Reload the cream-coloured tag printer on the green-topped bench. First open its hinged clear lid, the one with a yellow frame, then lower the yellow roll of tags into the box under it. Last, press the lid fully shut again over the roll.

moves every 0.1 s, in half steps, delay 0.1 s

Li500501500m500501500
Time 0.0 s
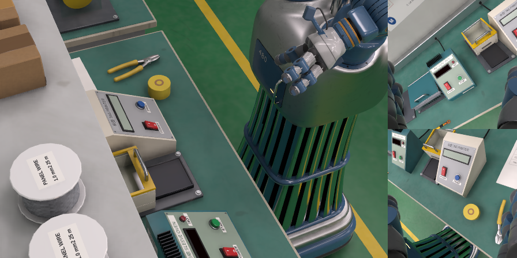C549 R484720573483565426426541553115t500428616i515570617m485570617e549635633 L559697466419553476500542591115t500572616i515429617m485429617e669643511

R504498514 L494510503498502496500t500495500i500506500m500506500
R509494537 L482526508493506492500t500488500i500512500m500512500
R513490561 L470542513489510487500t500488500i500512500m500512500
R517488579 L460552516487512483500t500489499i500511499m500511499
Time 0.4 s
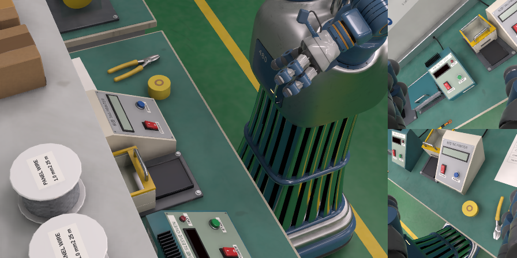C549 R486719581482565426426541554115t500428616i515570617m485570617e553634636 L555702468421557477507546589101t500563617i515439618m485439618e662639509

R518488589 L455560518483512481500t500490499i500511499m500511499
R519488594 L453564517481514480500t500489500i500511500m500511500
R520488597 L451568518483516481500t500488500i500512500m500512500
R521486595 L451570518482518483500t500488500i500512500m500512500
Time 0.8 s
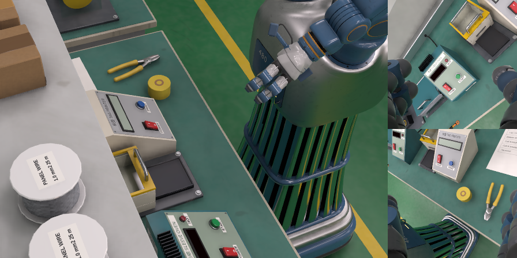C549 R490716601482565426426541554115t500428616i515570617m485570617e560632641 L544717472428565477524555580078t500551616i515451617m485451617e638630505

R520486593 L450570515481518485500t500488500i500512500m500512500
R519488587 L450570515480518486500t500488500i500512500m500512500
R516490576 L449572517479518488500t500488500i500512500m500512500
R513490565 L450572515478518490500t500497500i500503500m500503500
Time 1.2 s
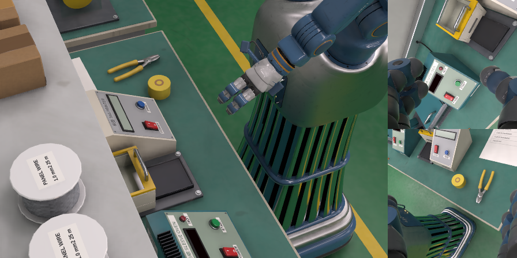C549 R495713620482565426426541554115t500428616i515570617m485570617e564632643 L532733475432570477541562567052t500538616i515463617m485463617e613632498

R511492553 L451572513476518493500t500488497i500510498m500510498
R508494539 L449572512475518495500t500496500i500504500m500504500
R504496525 L450572510477518496500t500492497i500507498m500507498
L451570509476518498500t500486494i500512496m500512496
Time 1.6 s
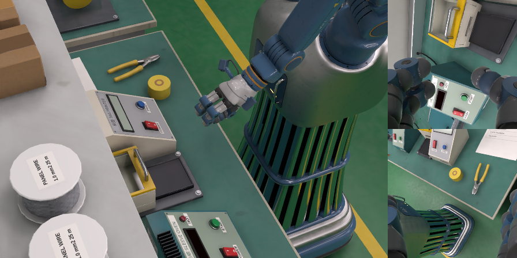C549 R496712630482565426426541554115t500428616i515570617m485570617e564632644 L521749478432569474552570548039t500531615i515470617m485470617e588641495

R502500501 L452570507474516501500t500497500i500502500m500502500
L454568504474516501500t500504502i500497501m500497501
L457566503477512503500
L461562500484506507500
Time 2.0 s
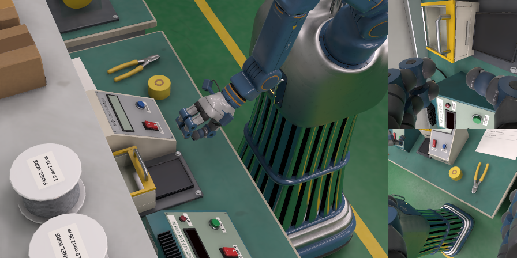C549 R497712630482565426426541554115t500428616i515570617m485570617e564632644 L510765479428563469556578527035t500529615i515472616m485472616e567656495

L464554498491502508500i500498501m500498501
L470546496496502507500
L475538495
L482530494499500502500
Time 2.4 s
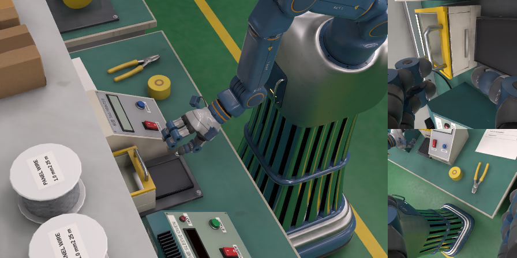C549 R497712630483565426426541554115t500428616i515570617m485570617e564632644 L503776478425558468553582523040t500532616i515470617m485470617e557668495

L490518497
L497506498
hold
hold
hold
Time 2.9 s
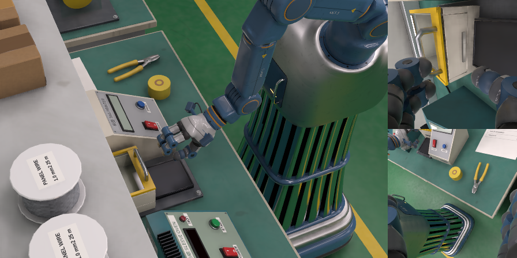C549 R497712630483565426426541554115t500428616i515570617m485570617e564632644 L502779478425557467553582523040t500532616i515470617m485470617e556671495

L498502499
L490512497500500504500
L482524492498500508500
L475530488498500508500
L470528487498500508500
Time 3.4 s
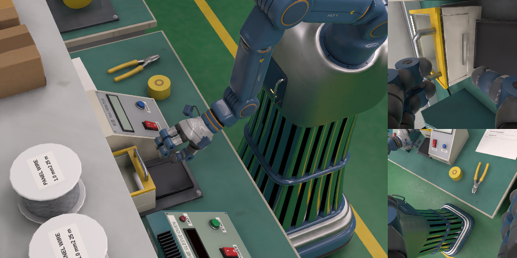C549 R497712630483565426426541554115t500428616i515570617m485570617e564632644 L499782476423554467550584522040t500532616i515470617m485470617e553678493

L469524489496500507500
L470520487497500505500
L475512488
L480502491
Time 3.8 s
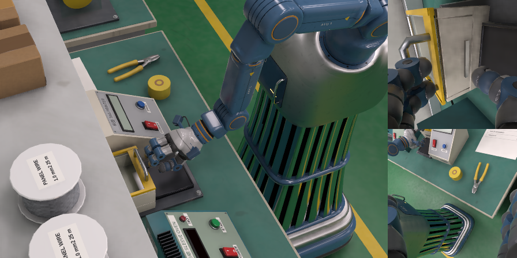C549 R497712630483565426426541554115t500428616i515570617m485570617e564632644 L492788473420550466546587520040t500532616i515470617m485470617e551685493

L487486495502500497500
L489468496503500495500
L483450493503500490500
L477440491505500487500i500498500m500498500
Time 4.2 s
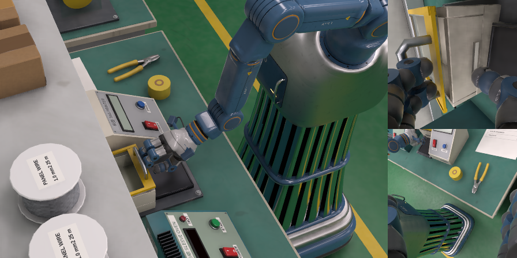C549 R497712630482565426426541554115t500428616i515570617m485570617e564632644 L489784472422553466548585521038t500532616i515471617m485471617e552678494

L469436486505500487500
L463438483505500487500
L459440483505500487500i500497501m500497501
L455444481505500487500
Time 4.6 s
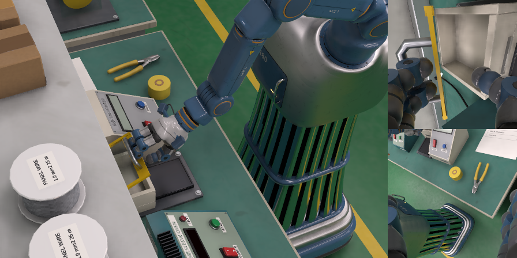C549 R497712630483565426426541554115t500428616i515570617m485570617e564632644 L483770469427561468556579525039t500532616i515470617m485470617e557667497

L452450479506500485500
L449456477506500485500
L445462475506500485500
L442470473507500483500
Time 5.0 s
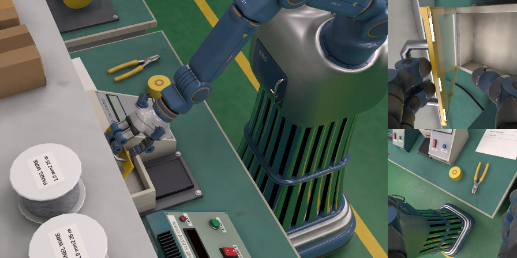C549 R497712630482565426426541554115t500428616i515570617m485570617e564632644 L471760464434570471564572528041t500532616i515469618m485469618e556666500

L439478474508500486500
L441486475507500488500
L449494477503500490500m501499500
L454498480501500494500i501500500
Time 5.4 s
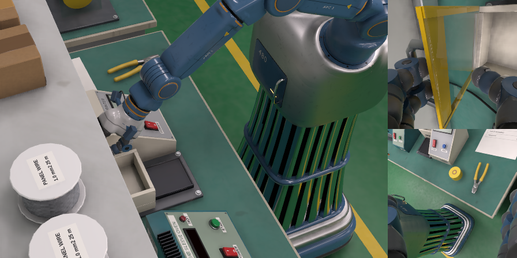C549 R497712630482565426426541554115t500428616i515570617m485570617e564632644 L458755459442578476571563531041t500532616i515469618m485469618e550676501

L463500483
L475500488i500501500
L488500493500500500500m500501500
L497500498m499501500
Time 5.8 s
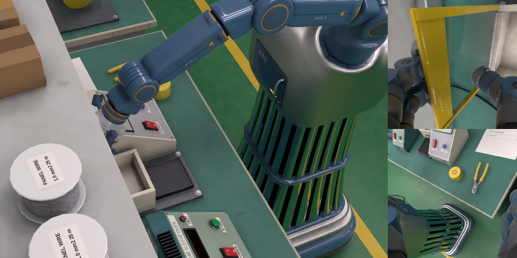C549 R497712630483565426426541554115t500428616i515570617m485570617e564632644 L451756456444579476573561532041t500532616i516469618m485468618e547686500

hold
hold
L505474503
L513450510500498500500
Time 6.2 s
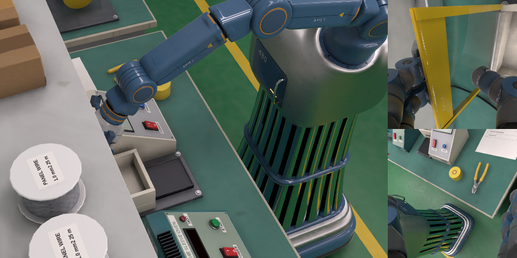C549 R497712630483565426426541554115t500428616i515570617m485570617e564632644 L451756456445580476573560532040t500532616i515469618m485469617e547684500

L533448535502494501500
L549460563506490501500t500503500i500497500m500497500
L551472576512482500500t500508500i500492500m500492500
L546486580516472500500t500514500i500486500m500486500
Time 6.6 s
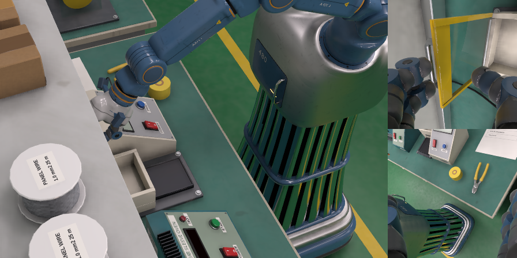C549 R497712630483565426426541553115t500428616i515570617m485570617e564632644 L459745465445580475570560538042t500533616i515469618m485469618e552665509

L543494582518468501500t500517500i500482500m500482500
L540494583518468501500t500517500i500482500m500482500
L537496584518468501500
L536500586518468501500
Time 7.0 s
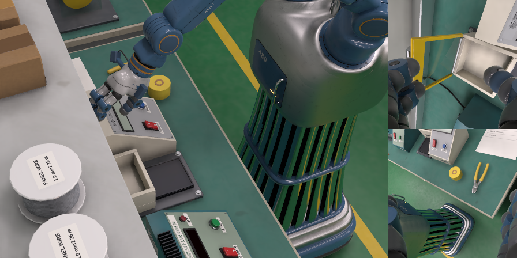C549 R497712630483565426426541554115t500428616i515570617m485570617e564632644 L468743483450582474558554561076t500550616i515452618m485452618e555656526

L535504587518468501500
L535504587518468501500
L533506586518470501500
L533510586518470501500
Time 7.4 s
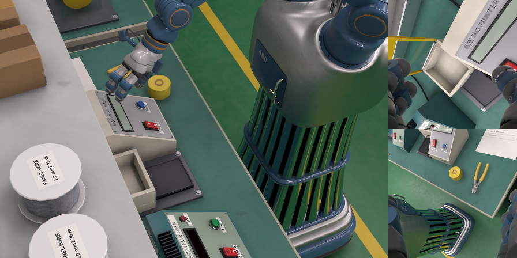C549 R497712630483565426426541554115t500428616i515570617m485570617e564632644 L476744503455585474539545580085t500554616i515447618m485447618e559652544

L534512585518468501500
L534514585518468501500
L534518585518470501500
L533520584518470501500
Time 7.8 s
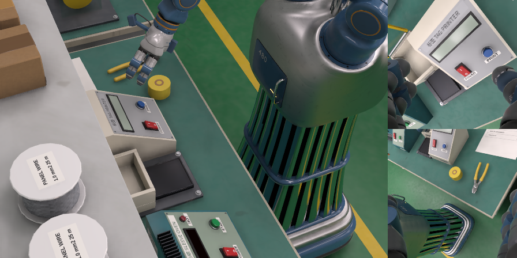C549 R497712630483565426426541554115t500428616i515570617m485570617e564632644 L484747522460588476517533593086t500555616i515446618m485446618e563652559

L531524583518470501500
L530528580518470501500
L528534579518470501500
L529540577518468501500
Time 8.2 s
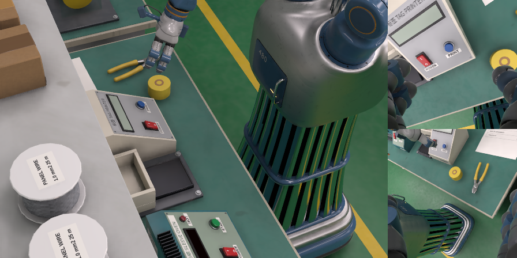C549 R497712630483565426426541554115t500428616i515570617m485570617e564632644 L491753540464591479494520598086t500555616i515446618m485446618e568656572

L525548572518468501500
L519558567518470501500
L512566555515472502500
L507572543515476502500
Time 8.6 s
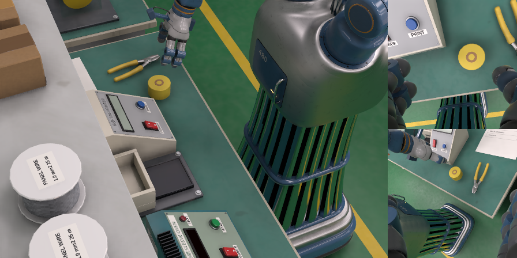C549 R497712630483565426426541554115t500428616i515570617m485570617e564632644 L496765556468593483470507595086t500555616i515446618m485446618e568664582

L502572529511484502500e474544508
L495566516506492501500e475544507
L494554506e475538499
L495542501e478528494
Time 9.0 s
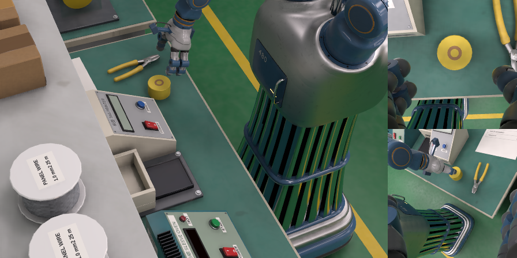C549 R497712630483565426426541554115t500428616i515570617m485570617e564632644 L496780561469594486460500592086t500555616i515446618m485446618e562673583

L497522501500500500500e487514495
L500506500
hold
hold
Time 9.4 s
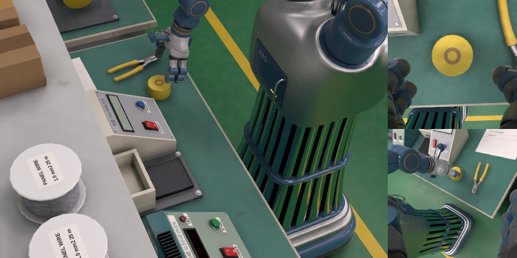C549 R497712630483565426426541554115t500428616i515570617m485570617e564632644 L495785561469594486460500592086t500555616i515446618m485446618e561675583

hold
L491522495
L483546493
L481558493
L482556494t500497500i500501500m500502500
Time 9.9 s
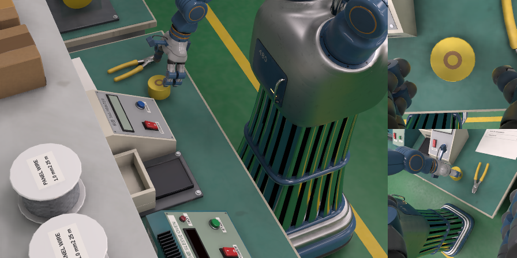C549 R497712630483565426426541554115t500428616i515570617m485570617e564632644 L492791560469594486460500592086t500555616i515446618m485446618e556682581

L487546495t500495500i500504500m500504500
L490532497
L497516498t500497500m500504500
Lt500498500i500501500m500501500
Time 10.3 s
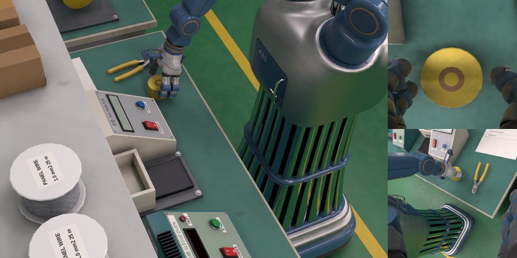C549 R497712630483565426426541554115t500428616i515570617m485570617e564632644 L490801559469594486460500592079t500551616i515449618m485449618e553689580

Lt500494500i500503500m500504500
Lt500497500i500504500m500504500
Lt500492500i500509500m500509500
Lt500489500i500511500m500511500
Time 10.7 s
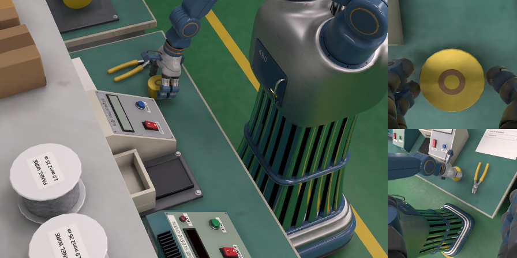C549 R497712630483565426426541554115t500428616i515570617m485570617e564632644 L490801559469594486460500592072t500547616i515452618m485452618e553689579

Lt500488500i500511500m500512500
Lt500496500i500512500m500512500
Li500501499m500503499
Lt500492498i500504498m501506498
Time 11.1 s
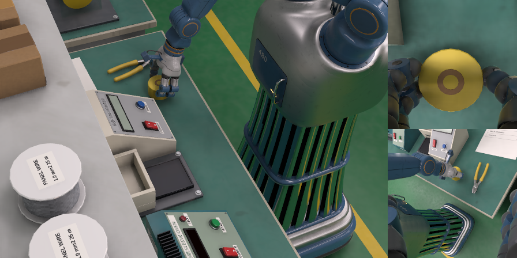C549 R497712630483565426426541554115t500428616i515570617m485570617e564632644 L490801559469594486460500592061t500543617i515461618m484459618e553689579

L499500502t500486497i500506498m501508498
Lt500485496i500508498m501510498
Lt500486496i500510498m501512498
hold
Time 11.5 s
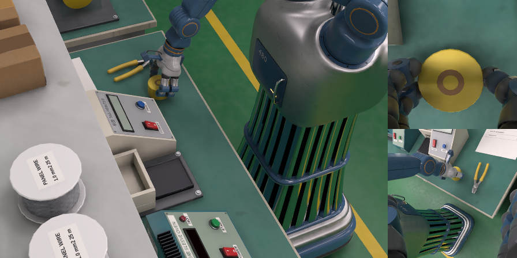C549 R497712630483565426426541554115t500428616i515570617m485570617e564632644 L490801559469594486460500592059t500540616i515460617m484458618e553689579

Lt500487497
hold
L500494500
L501476498
L503454495
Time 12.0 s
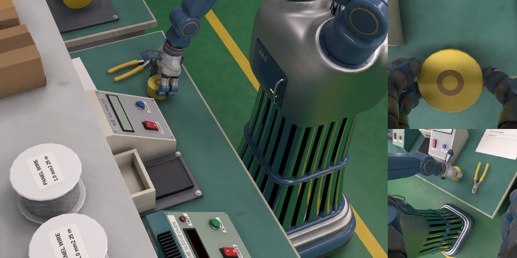C549 R497712630483565426426541554115t500428616i515570617m485570617e564632644 L490799559469594486460500592059t500540616i516460617m484458618e554687580

L504430486500506500500
L504414477500512500500
L505408464500516500500
L504410449500520500500
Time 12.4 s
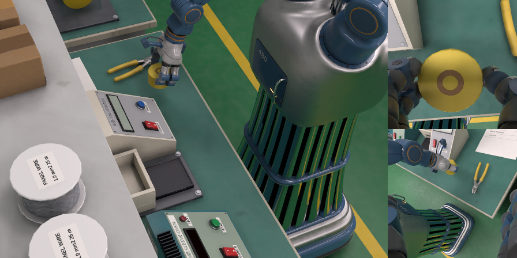C549 R497712630483565426426542553115t500428616i515570617m485570617e564632644 L491781554467594489467500595059t500540616i516460617m484458618e556671573

L502418437500522500500
L501426427500524500500
L499436418500524500500
L493444413500522500500
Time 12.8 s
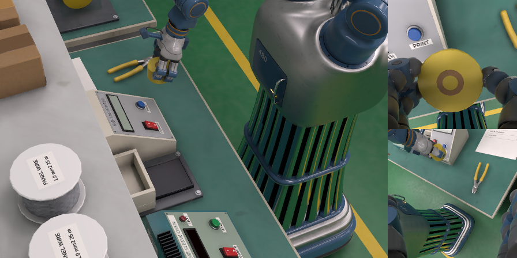C549 R497712630483565426426542553115t500428616i515570617m485570617e564632644 L491765538466594495485500599059t500540616i516460617m484458618e558655554

L489456408499522497500
L482466404501524498500
L476474401500522500500
L475482400500522500500
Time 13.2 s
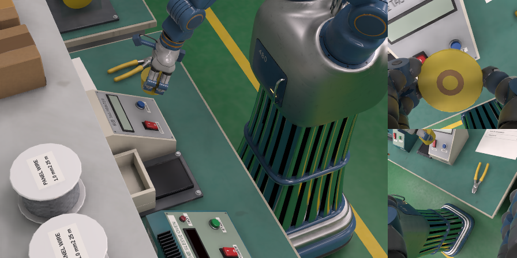C549 R497712630483565426426541553115t500428616i515570617m485570617e564632644 L487757517466594501503500600059t500540616i516460617m484458618e558652534

L472488401500524500500i498510498
L469494401499522502500
L466502402499522502500
L465508404502524501500
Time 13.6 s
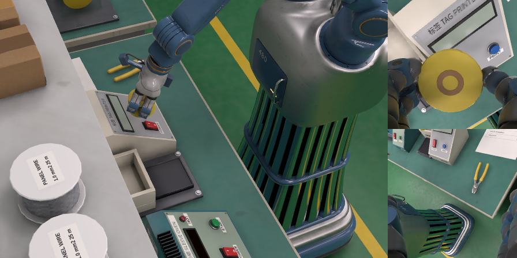C549 R497712630483565426426541554115t500428616i515570617m485570617e564632644 L479756495467594507521500598059t500540616i515460617m484458618e554658516

L465516404502522501500
L466524407500520500500
L468534415500516500500
L470544427499508502500
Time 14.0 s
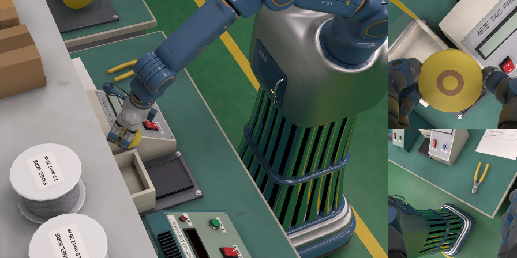C549 R497712630483565426426541554115t500428616i515570617m485570617e564632644 L472761474469594513536499593059t500540616i515460617m484458618e549676501

L479552449
L486552469
L493544484
L497534494
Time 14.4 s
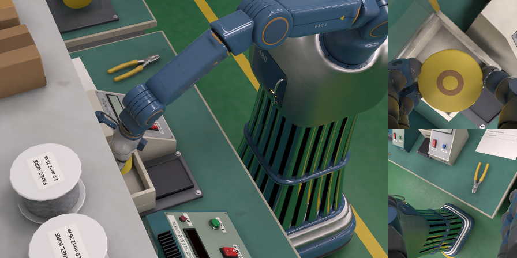C549 R497712630483565426426541554115t500428616i515570617m485570617e564632644 L468773466469594513537500593059t500540616i515460617m484458618e547693496

L498518499
hold
hold
hold
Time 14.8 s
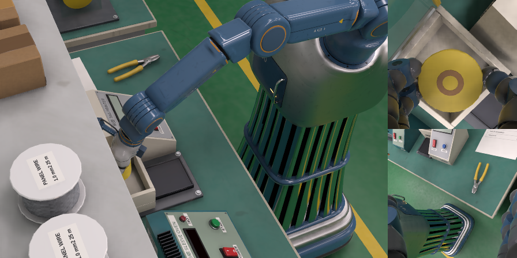C549 R497712630483565426426541554115t500428616i515570617m485570617e564632644 L468775465468594513537500593059t500540616i515460617m484458618e547695495

hold
L500516500
L497534501
L497544501
L498542499
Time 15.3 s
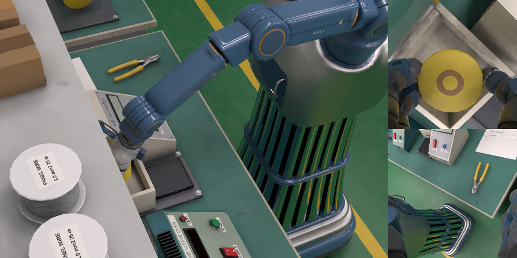C549 R497712630483565426426541554115t500428616i515570617m485570617e564632644 L468781465468594513537500593059t500540616i515460617m484458618e546701495

L500538500
L500532500
L500524500
L500518500
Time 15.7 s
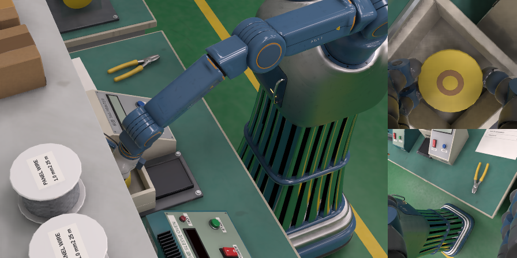C549 R497712630483565426426541554115t500428616i515570617m485570617e564632644 L467789465468594513537500593059t500540616i515460617m484458618e546708495

hold
L503502499
hold
hold
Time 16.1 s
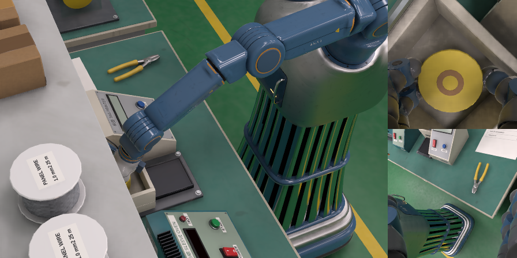C549 R497712630483565426426541554115t500428616i515570617m485570617e564632644 L467791465468594513537500593059t500540616i515460617m484458618e546709495

Lt500490498i499508499m502510498
Lt500497500i500503500m501503500
Lt500501500i500499500m500499500
L500500500t500501500i500499500m500499500
Lt500502500i499498500m500498500
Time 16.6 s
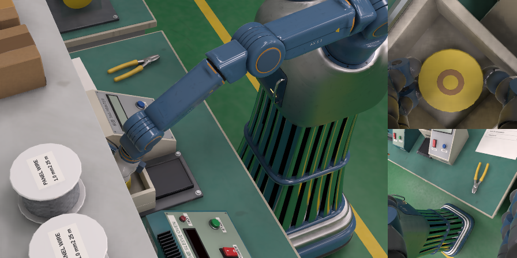C549 R497712630483565426426541554115t500428616i515570617m485570617e564632644 L467791465468594512537500593062t500542616i516459618m484457618e546709495

Lt500502500i499497500m500498500
Lt500503500i499496500m500496500
Li500497500m500497500
Lt500503500m500499500
Lm500501500
L500496500
L502476501
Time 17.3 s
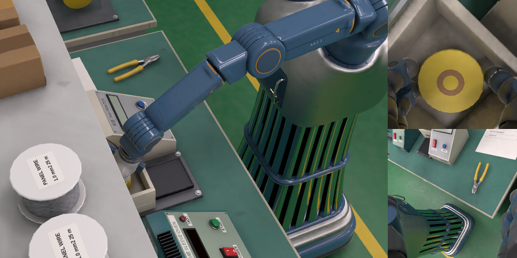C549 R497712630483565426426541554115t500428616i515570617m485570617e564632644 L467791465468594513537500593069t500546616i515455617m484454618e546710495

L502456501
L503444502492508502500e495434516
L505440503483516506500t500497500i500503500m500503500
L505440503477520508500t500491500i500508500m500508500
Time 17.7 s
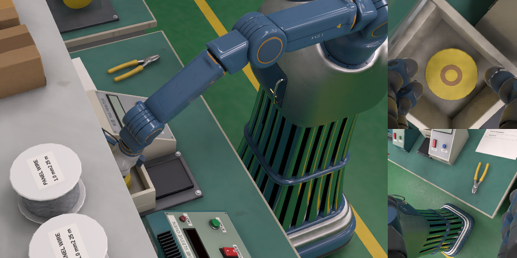C549 R497712630483565426426541554115t500428616i515570617m485570617e564632644 L468781465467594510541505591069t500546616i515455617m484455618e546695497

L505442503475522507500t500488500i500512500m500512500
L503444502474522506500t500488500i500512500m500512500
L500444500474522506500t500498500i500502500m500502500
L499444497475522507500t500494499i500505499m500505499
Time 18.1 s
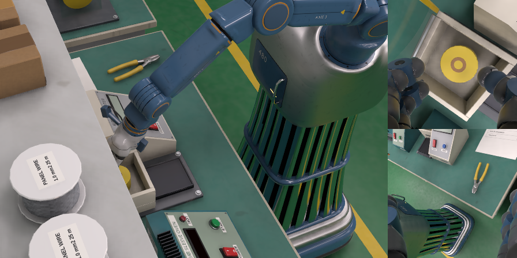C549 R497712630483565426426541554115t500428616i515570617m485570617e564632644 L469768466462593498554524580048t500536616i515465618m484465618e548679502

L497444494475522507500t500497500i500504500m500504500
L492446491474522508500t500495499i500504499m500505499
L485448489474524508500t500499500i500502500m500502500
L478452485474524506500t500498499i500502499m500502499
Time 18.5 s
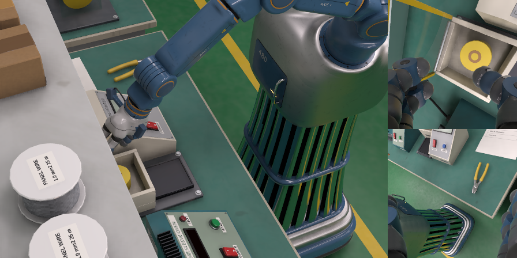C549 R497712630483565426426541553115t500428616i515570617m485570617e564632644 L467756464455588487565542563041t500532616i515468617m484468617e551670505

L471458483475522507500t500494499i500505499m500505499
L465468480477520508500t500499500i500501500m500501500
L463478476477520508500t500497499i500503499m500503499
L462490478481516505500t500503501i500499501m500499501
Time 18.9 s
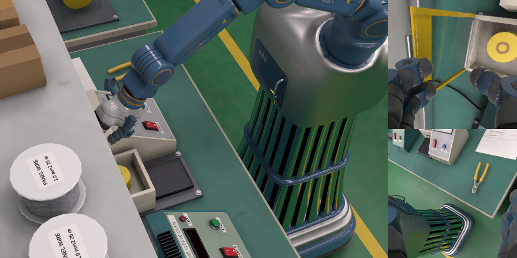C549 R497712630483565426426541554115t500428616i515570617m485570617e564632644 L460748460448583479571556542036t500529615i515471617m484471617e550672505

L464498482486512504500
L467506485
L469508486
L482506492499500502500
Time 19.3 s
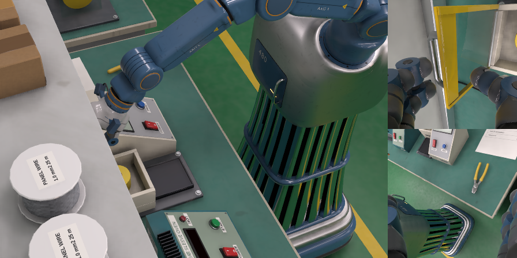C549 R497712630483565426426541554115t500428616i515570617m485570617e564632644 L452748456445580476573560532039t500531616i515470617m484470617e547681503

hold
hold
hold
hold
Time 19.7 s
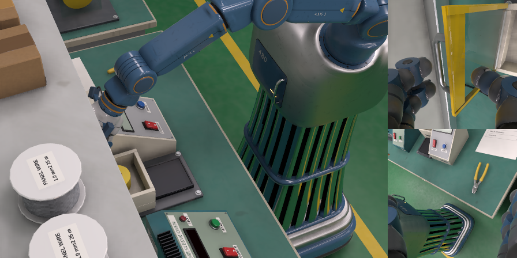C549 R497712630483565426426541554115t500428616i515570617m485570617e564632644 L451749455444579476573561532040t500532616i515470617m484469618e547682503

hold
L502514501
L504528500
L503530499
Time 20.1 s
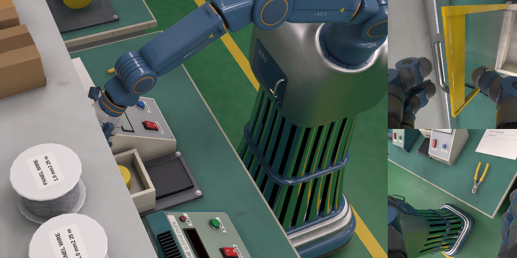C549 R497712630483565426426541554115t500428616i515570617m485570617e564632644 L451751456444579476573561532040t500532616i515470617m484469618e546683502

L504526500
L517514507
L530500513498500503500
L545496519497500505500
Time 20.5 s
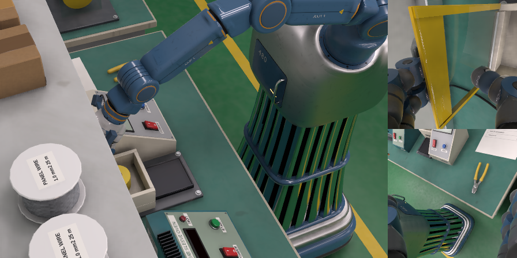C549 R496712630483565426426541554115t500428616i515570617m485570617e564632644 L453755456444579476572561531040t500532616i515470618m484469618e548680503

L555502525498500508500
L559510525496500511500
L561518526495500513500
L561526526494500515500
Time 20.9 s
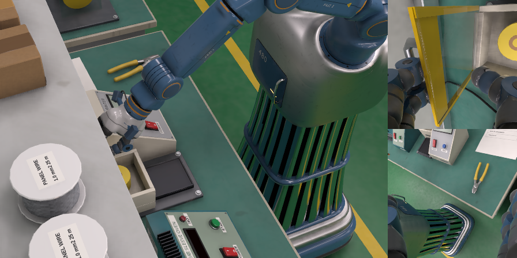C549 R497712630483565426426541553115t500428616i515570617m485570617e564632644 L465757462438574473567568530040t500532616i515470618m484469618e555667500

L558532527494500515500
L553540524494500515500
L548546521495500513500
L545550519496500511500
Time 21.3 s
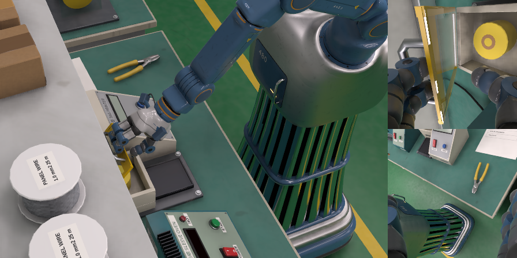C549 R497712630483565426426541553115t500428616i515570617m485570617e564632644 L478765467430565470559576526040t500532616i515470618m484469618e559667493

L538554518496500511500
L530554515496500511500
L525552510495500509500
L518546508495500509500m501500500
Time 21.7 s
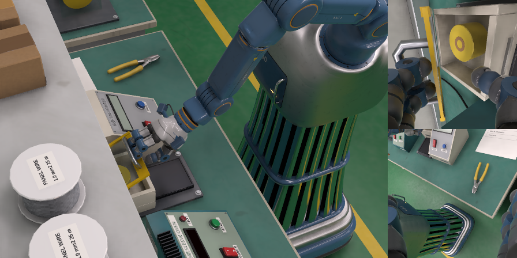C549 R497712630483565426426541554115t500428616i515570617m485570617e564632644 L486776471425557467552582523040t500532616i515470618m484470618e557675489

L513540505498500508500
L510532503499500506500
L506524501497500505500
L503516502
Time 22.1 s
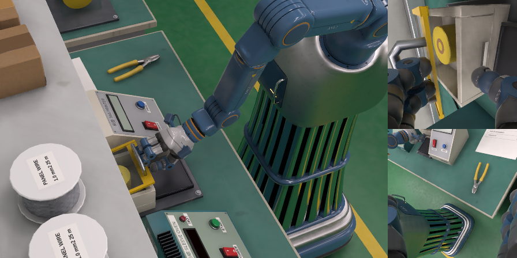C549 R497712630483565426426541554115t500428616i515570617m485570617e564632644 L489785472422552466548585521039t500532616i515470618m485470618e555683487

L502512501499500502500i500499500
L500506500m499499500
L500504500
L500504500
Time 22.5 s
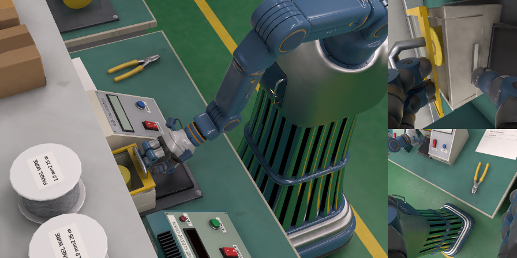C549 R497712630483565426426541554115t500428616i515570617m485570617e564632644 L489787472421551466546586521039t500532616i515470617m485470618e554686487

L500504500499500502500m500499499
L501504498
L501504498
L500504500m500499500
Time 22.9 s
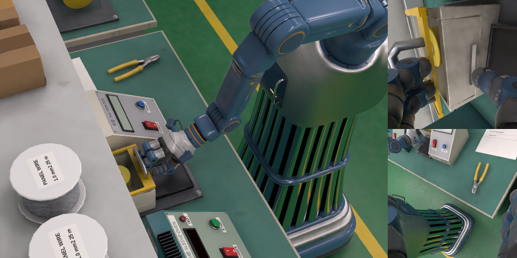C549 R497712630483565426426541554115t500428616i515570617m485570617e564632644 L489788472421550466546587520040t500532616i515470617m485470617e554687487

hold
L500502500
L500504500m500499501
L500504500
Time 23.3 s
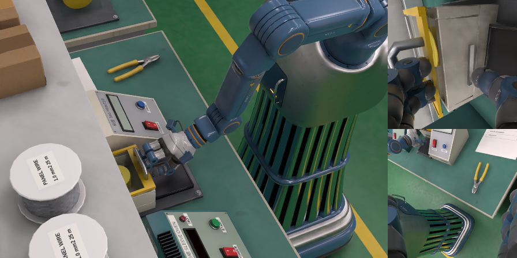C549 R497712630483565426426541554115t500428616i515570617m485570617e564632644 L489789472421550465546587520040t500532616i515470617m485470617e554688487

L500504500
L500506500
L498506499
L498506499
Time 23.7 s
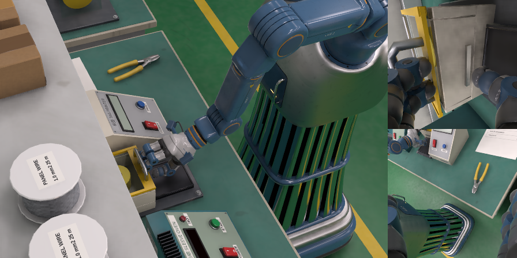C549 R497712630483565426426541554115t500428616i515570617m485570617e564632644 L489790472420550465546587520040t500532616i515469617m485469617e554689487

L500508500
hold
hold
L498504499i499501499
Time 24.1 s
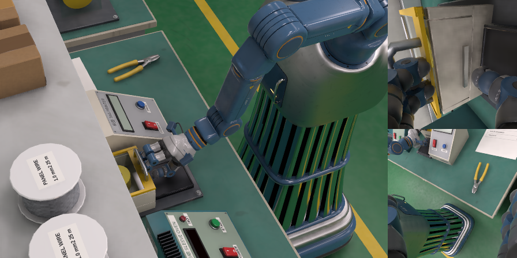C549 R497712630483565426426541553115t500428616i515570617m485570617e564632644 L489791472420549465545587520041t500532616i515468617m485468617e553690487

hold
Li500502499
Li500502500m500502501
L502502501
L518494508i500503500
L539480516
L554454522i500502500m500502499
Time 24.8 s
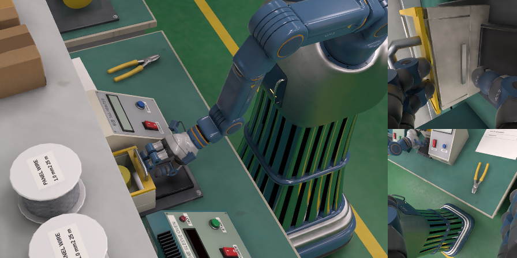C549 R496712630483565426426542554115t500428616i515570617m485570617e564632644 L494789474421550465546587520040t500532616i515470617m485469618e554687486

L558432527501500498500t500503500i500498500m500498499
L555418525t500508500i500491500m500492499
L550410522502500497500t500514500i500486500m500486499
L540414519t500513500i500486500m500486500
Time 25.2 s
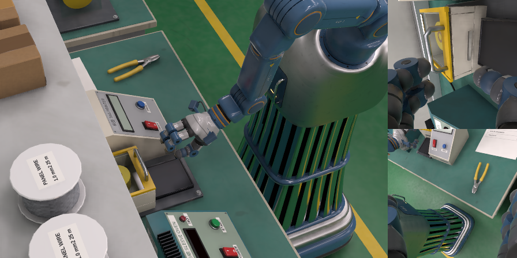C549 R497712630483565426426541553115t500428616i515570617m485570617e564632644 L506772479421552466547586521051t500538616i515465617m485465617e563668487

L532424516500500496500m500490500
L525438512
L518450508
L510472503
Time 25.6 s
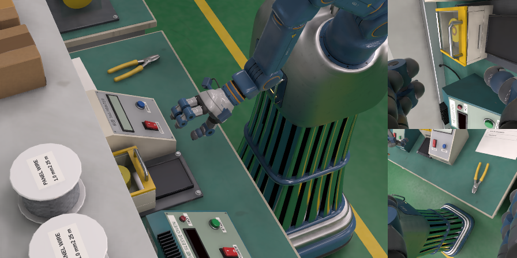C549 R497712630483565426426541553115t500428616i515570617m485570617e564632644 L512757482422553466549585521069t500546616i515455617m485455617e572654491

hold
hold
hold
hold
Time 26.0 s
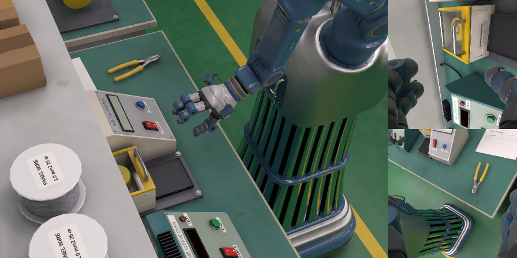C549 R497712630483565426426541554115t500428616i515570617m485570617e564632644 L512756482423553466549585521069t500547616i515455617m485455617e573653491

hold
hold
hold
hold
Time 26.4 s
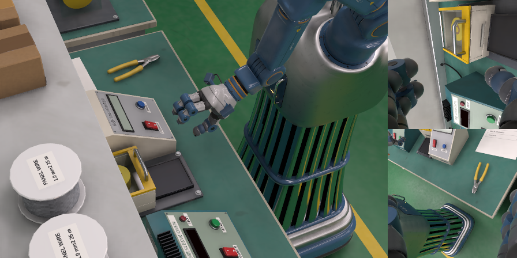C549 R497712630483565426426541554115t500428616i515570617m485570617e564632644 L512756482423553466549585521069t500547616i515455617m485455617e573653491

hold
hold
hold
hold
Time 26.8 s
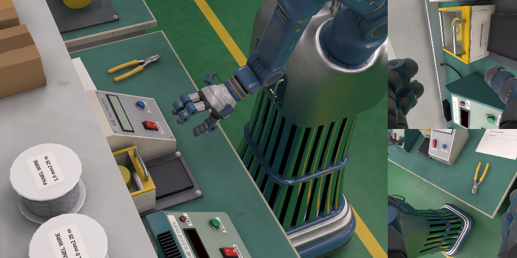C549 R497712630483565426426541554115t500428616i515570617m485570617e564632644 L512756482423553466549585521069t500547616i515455617m485455617e573653491

done
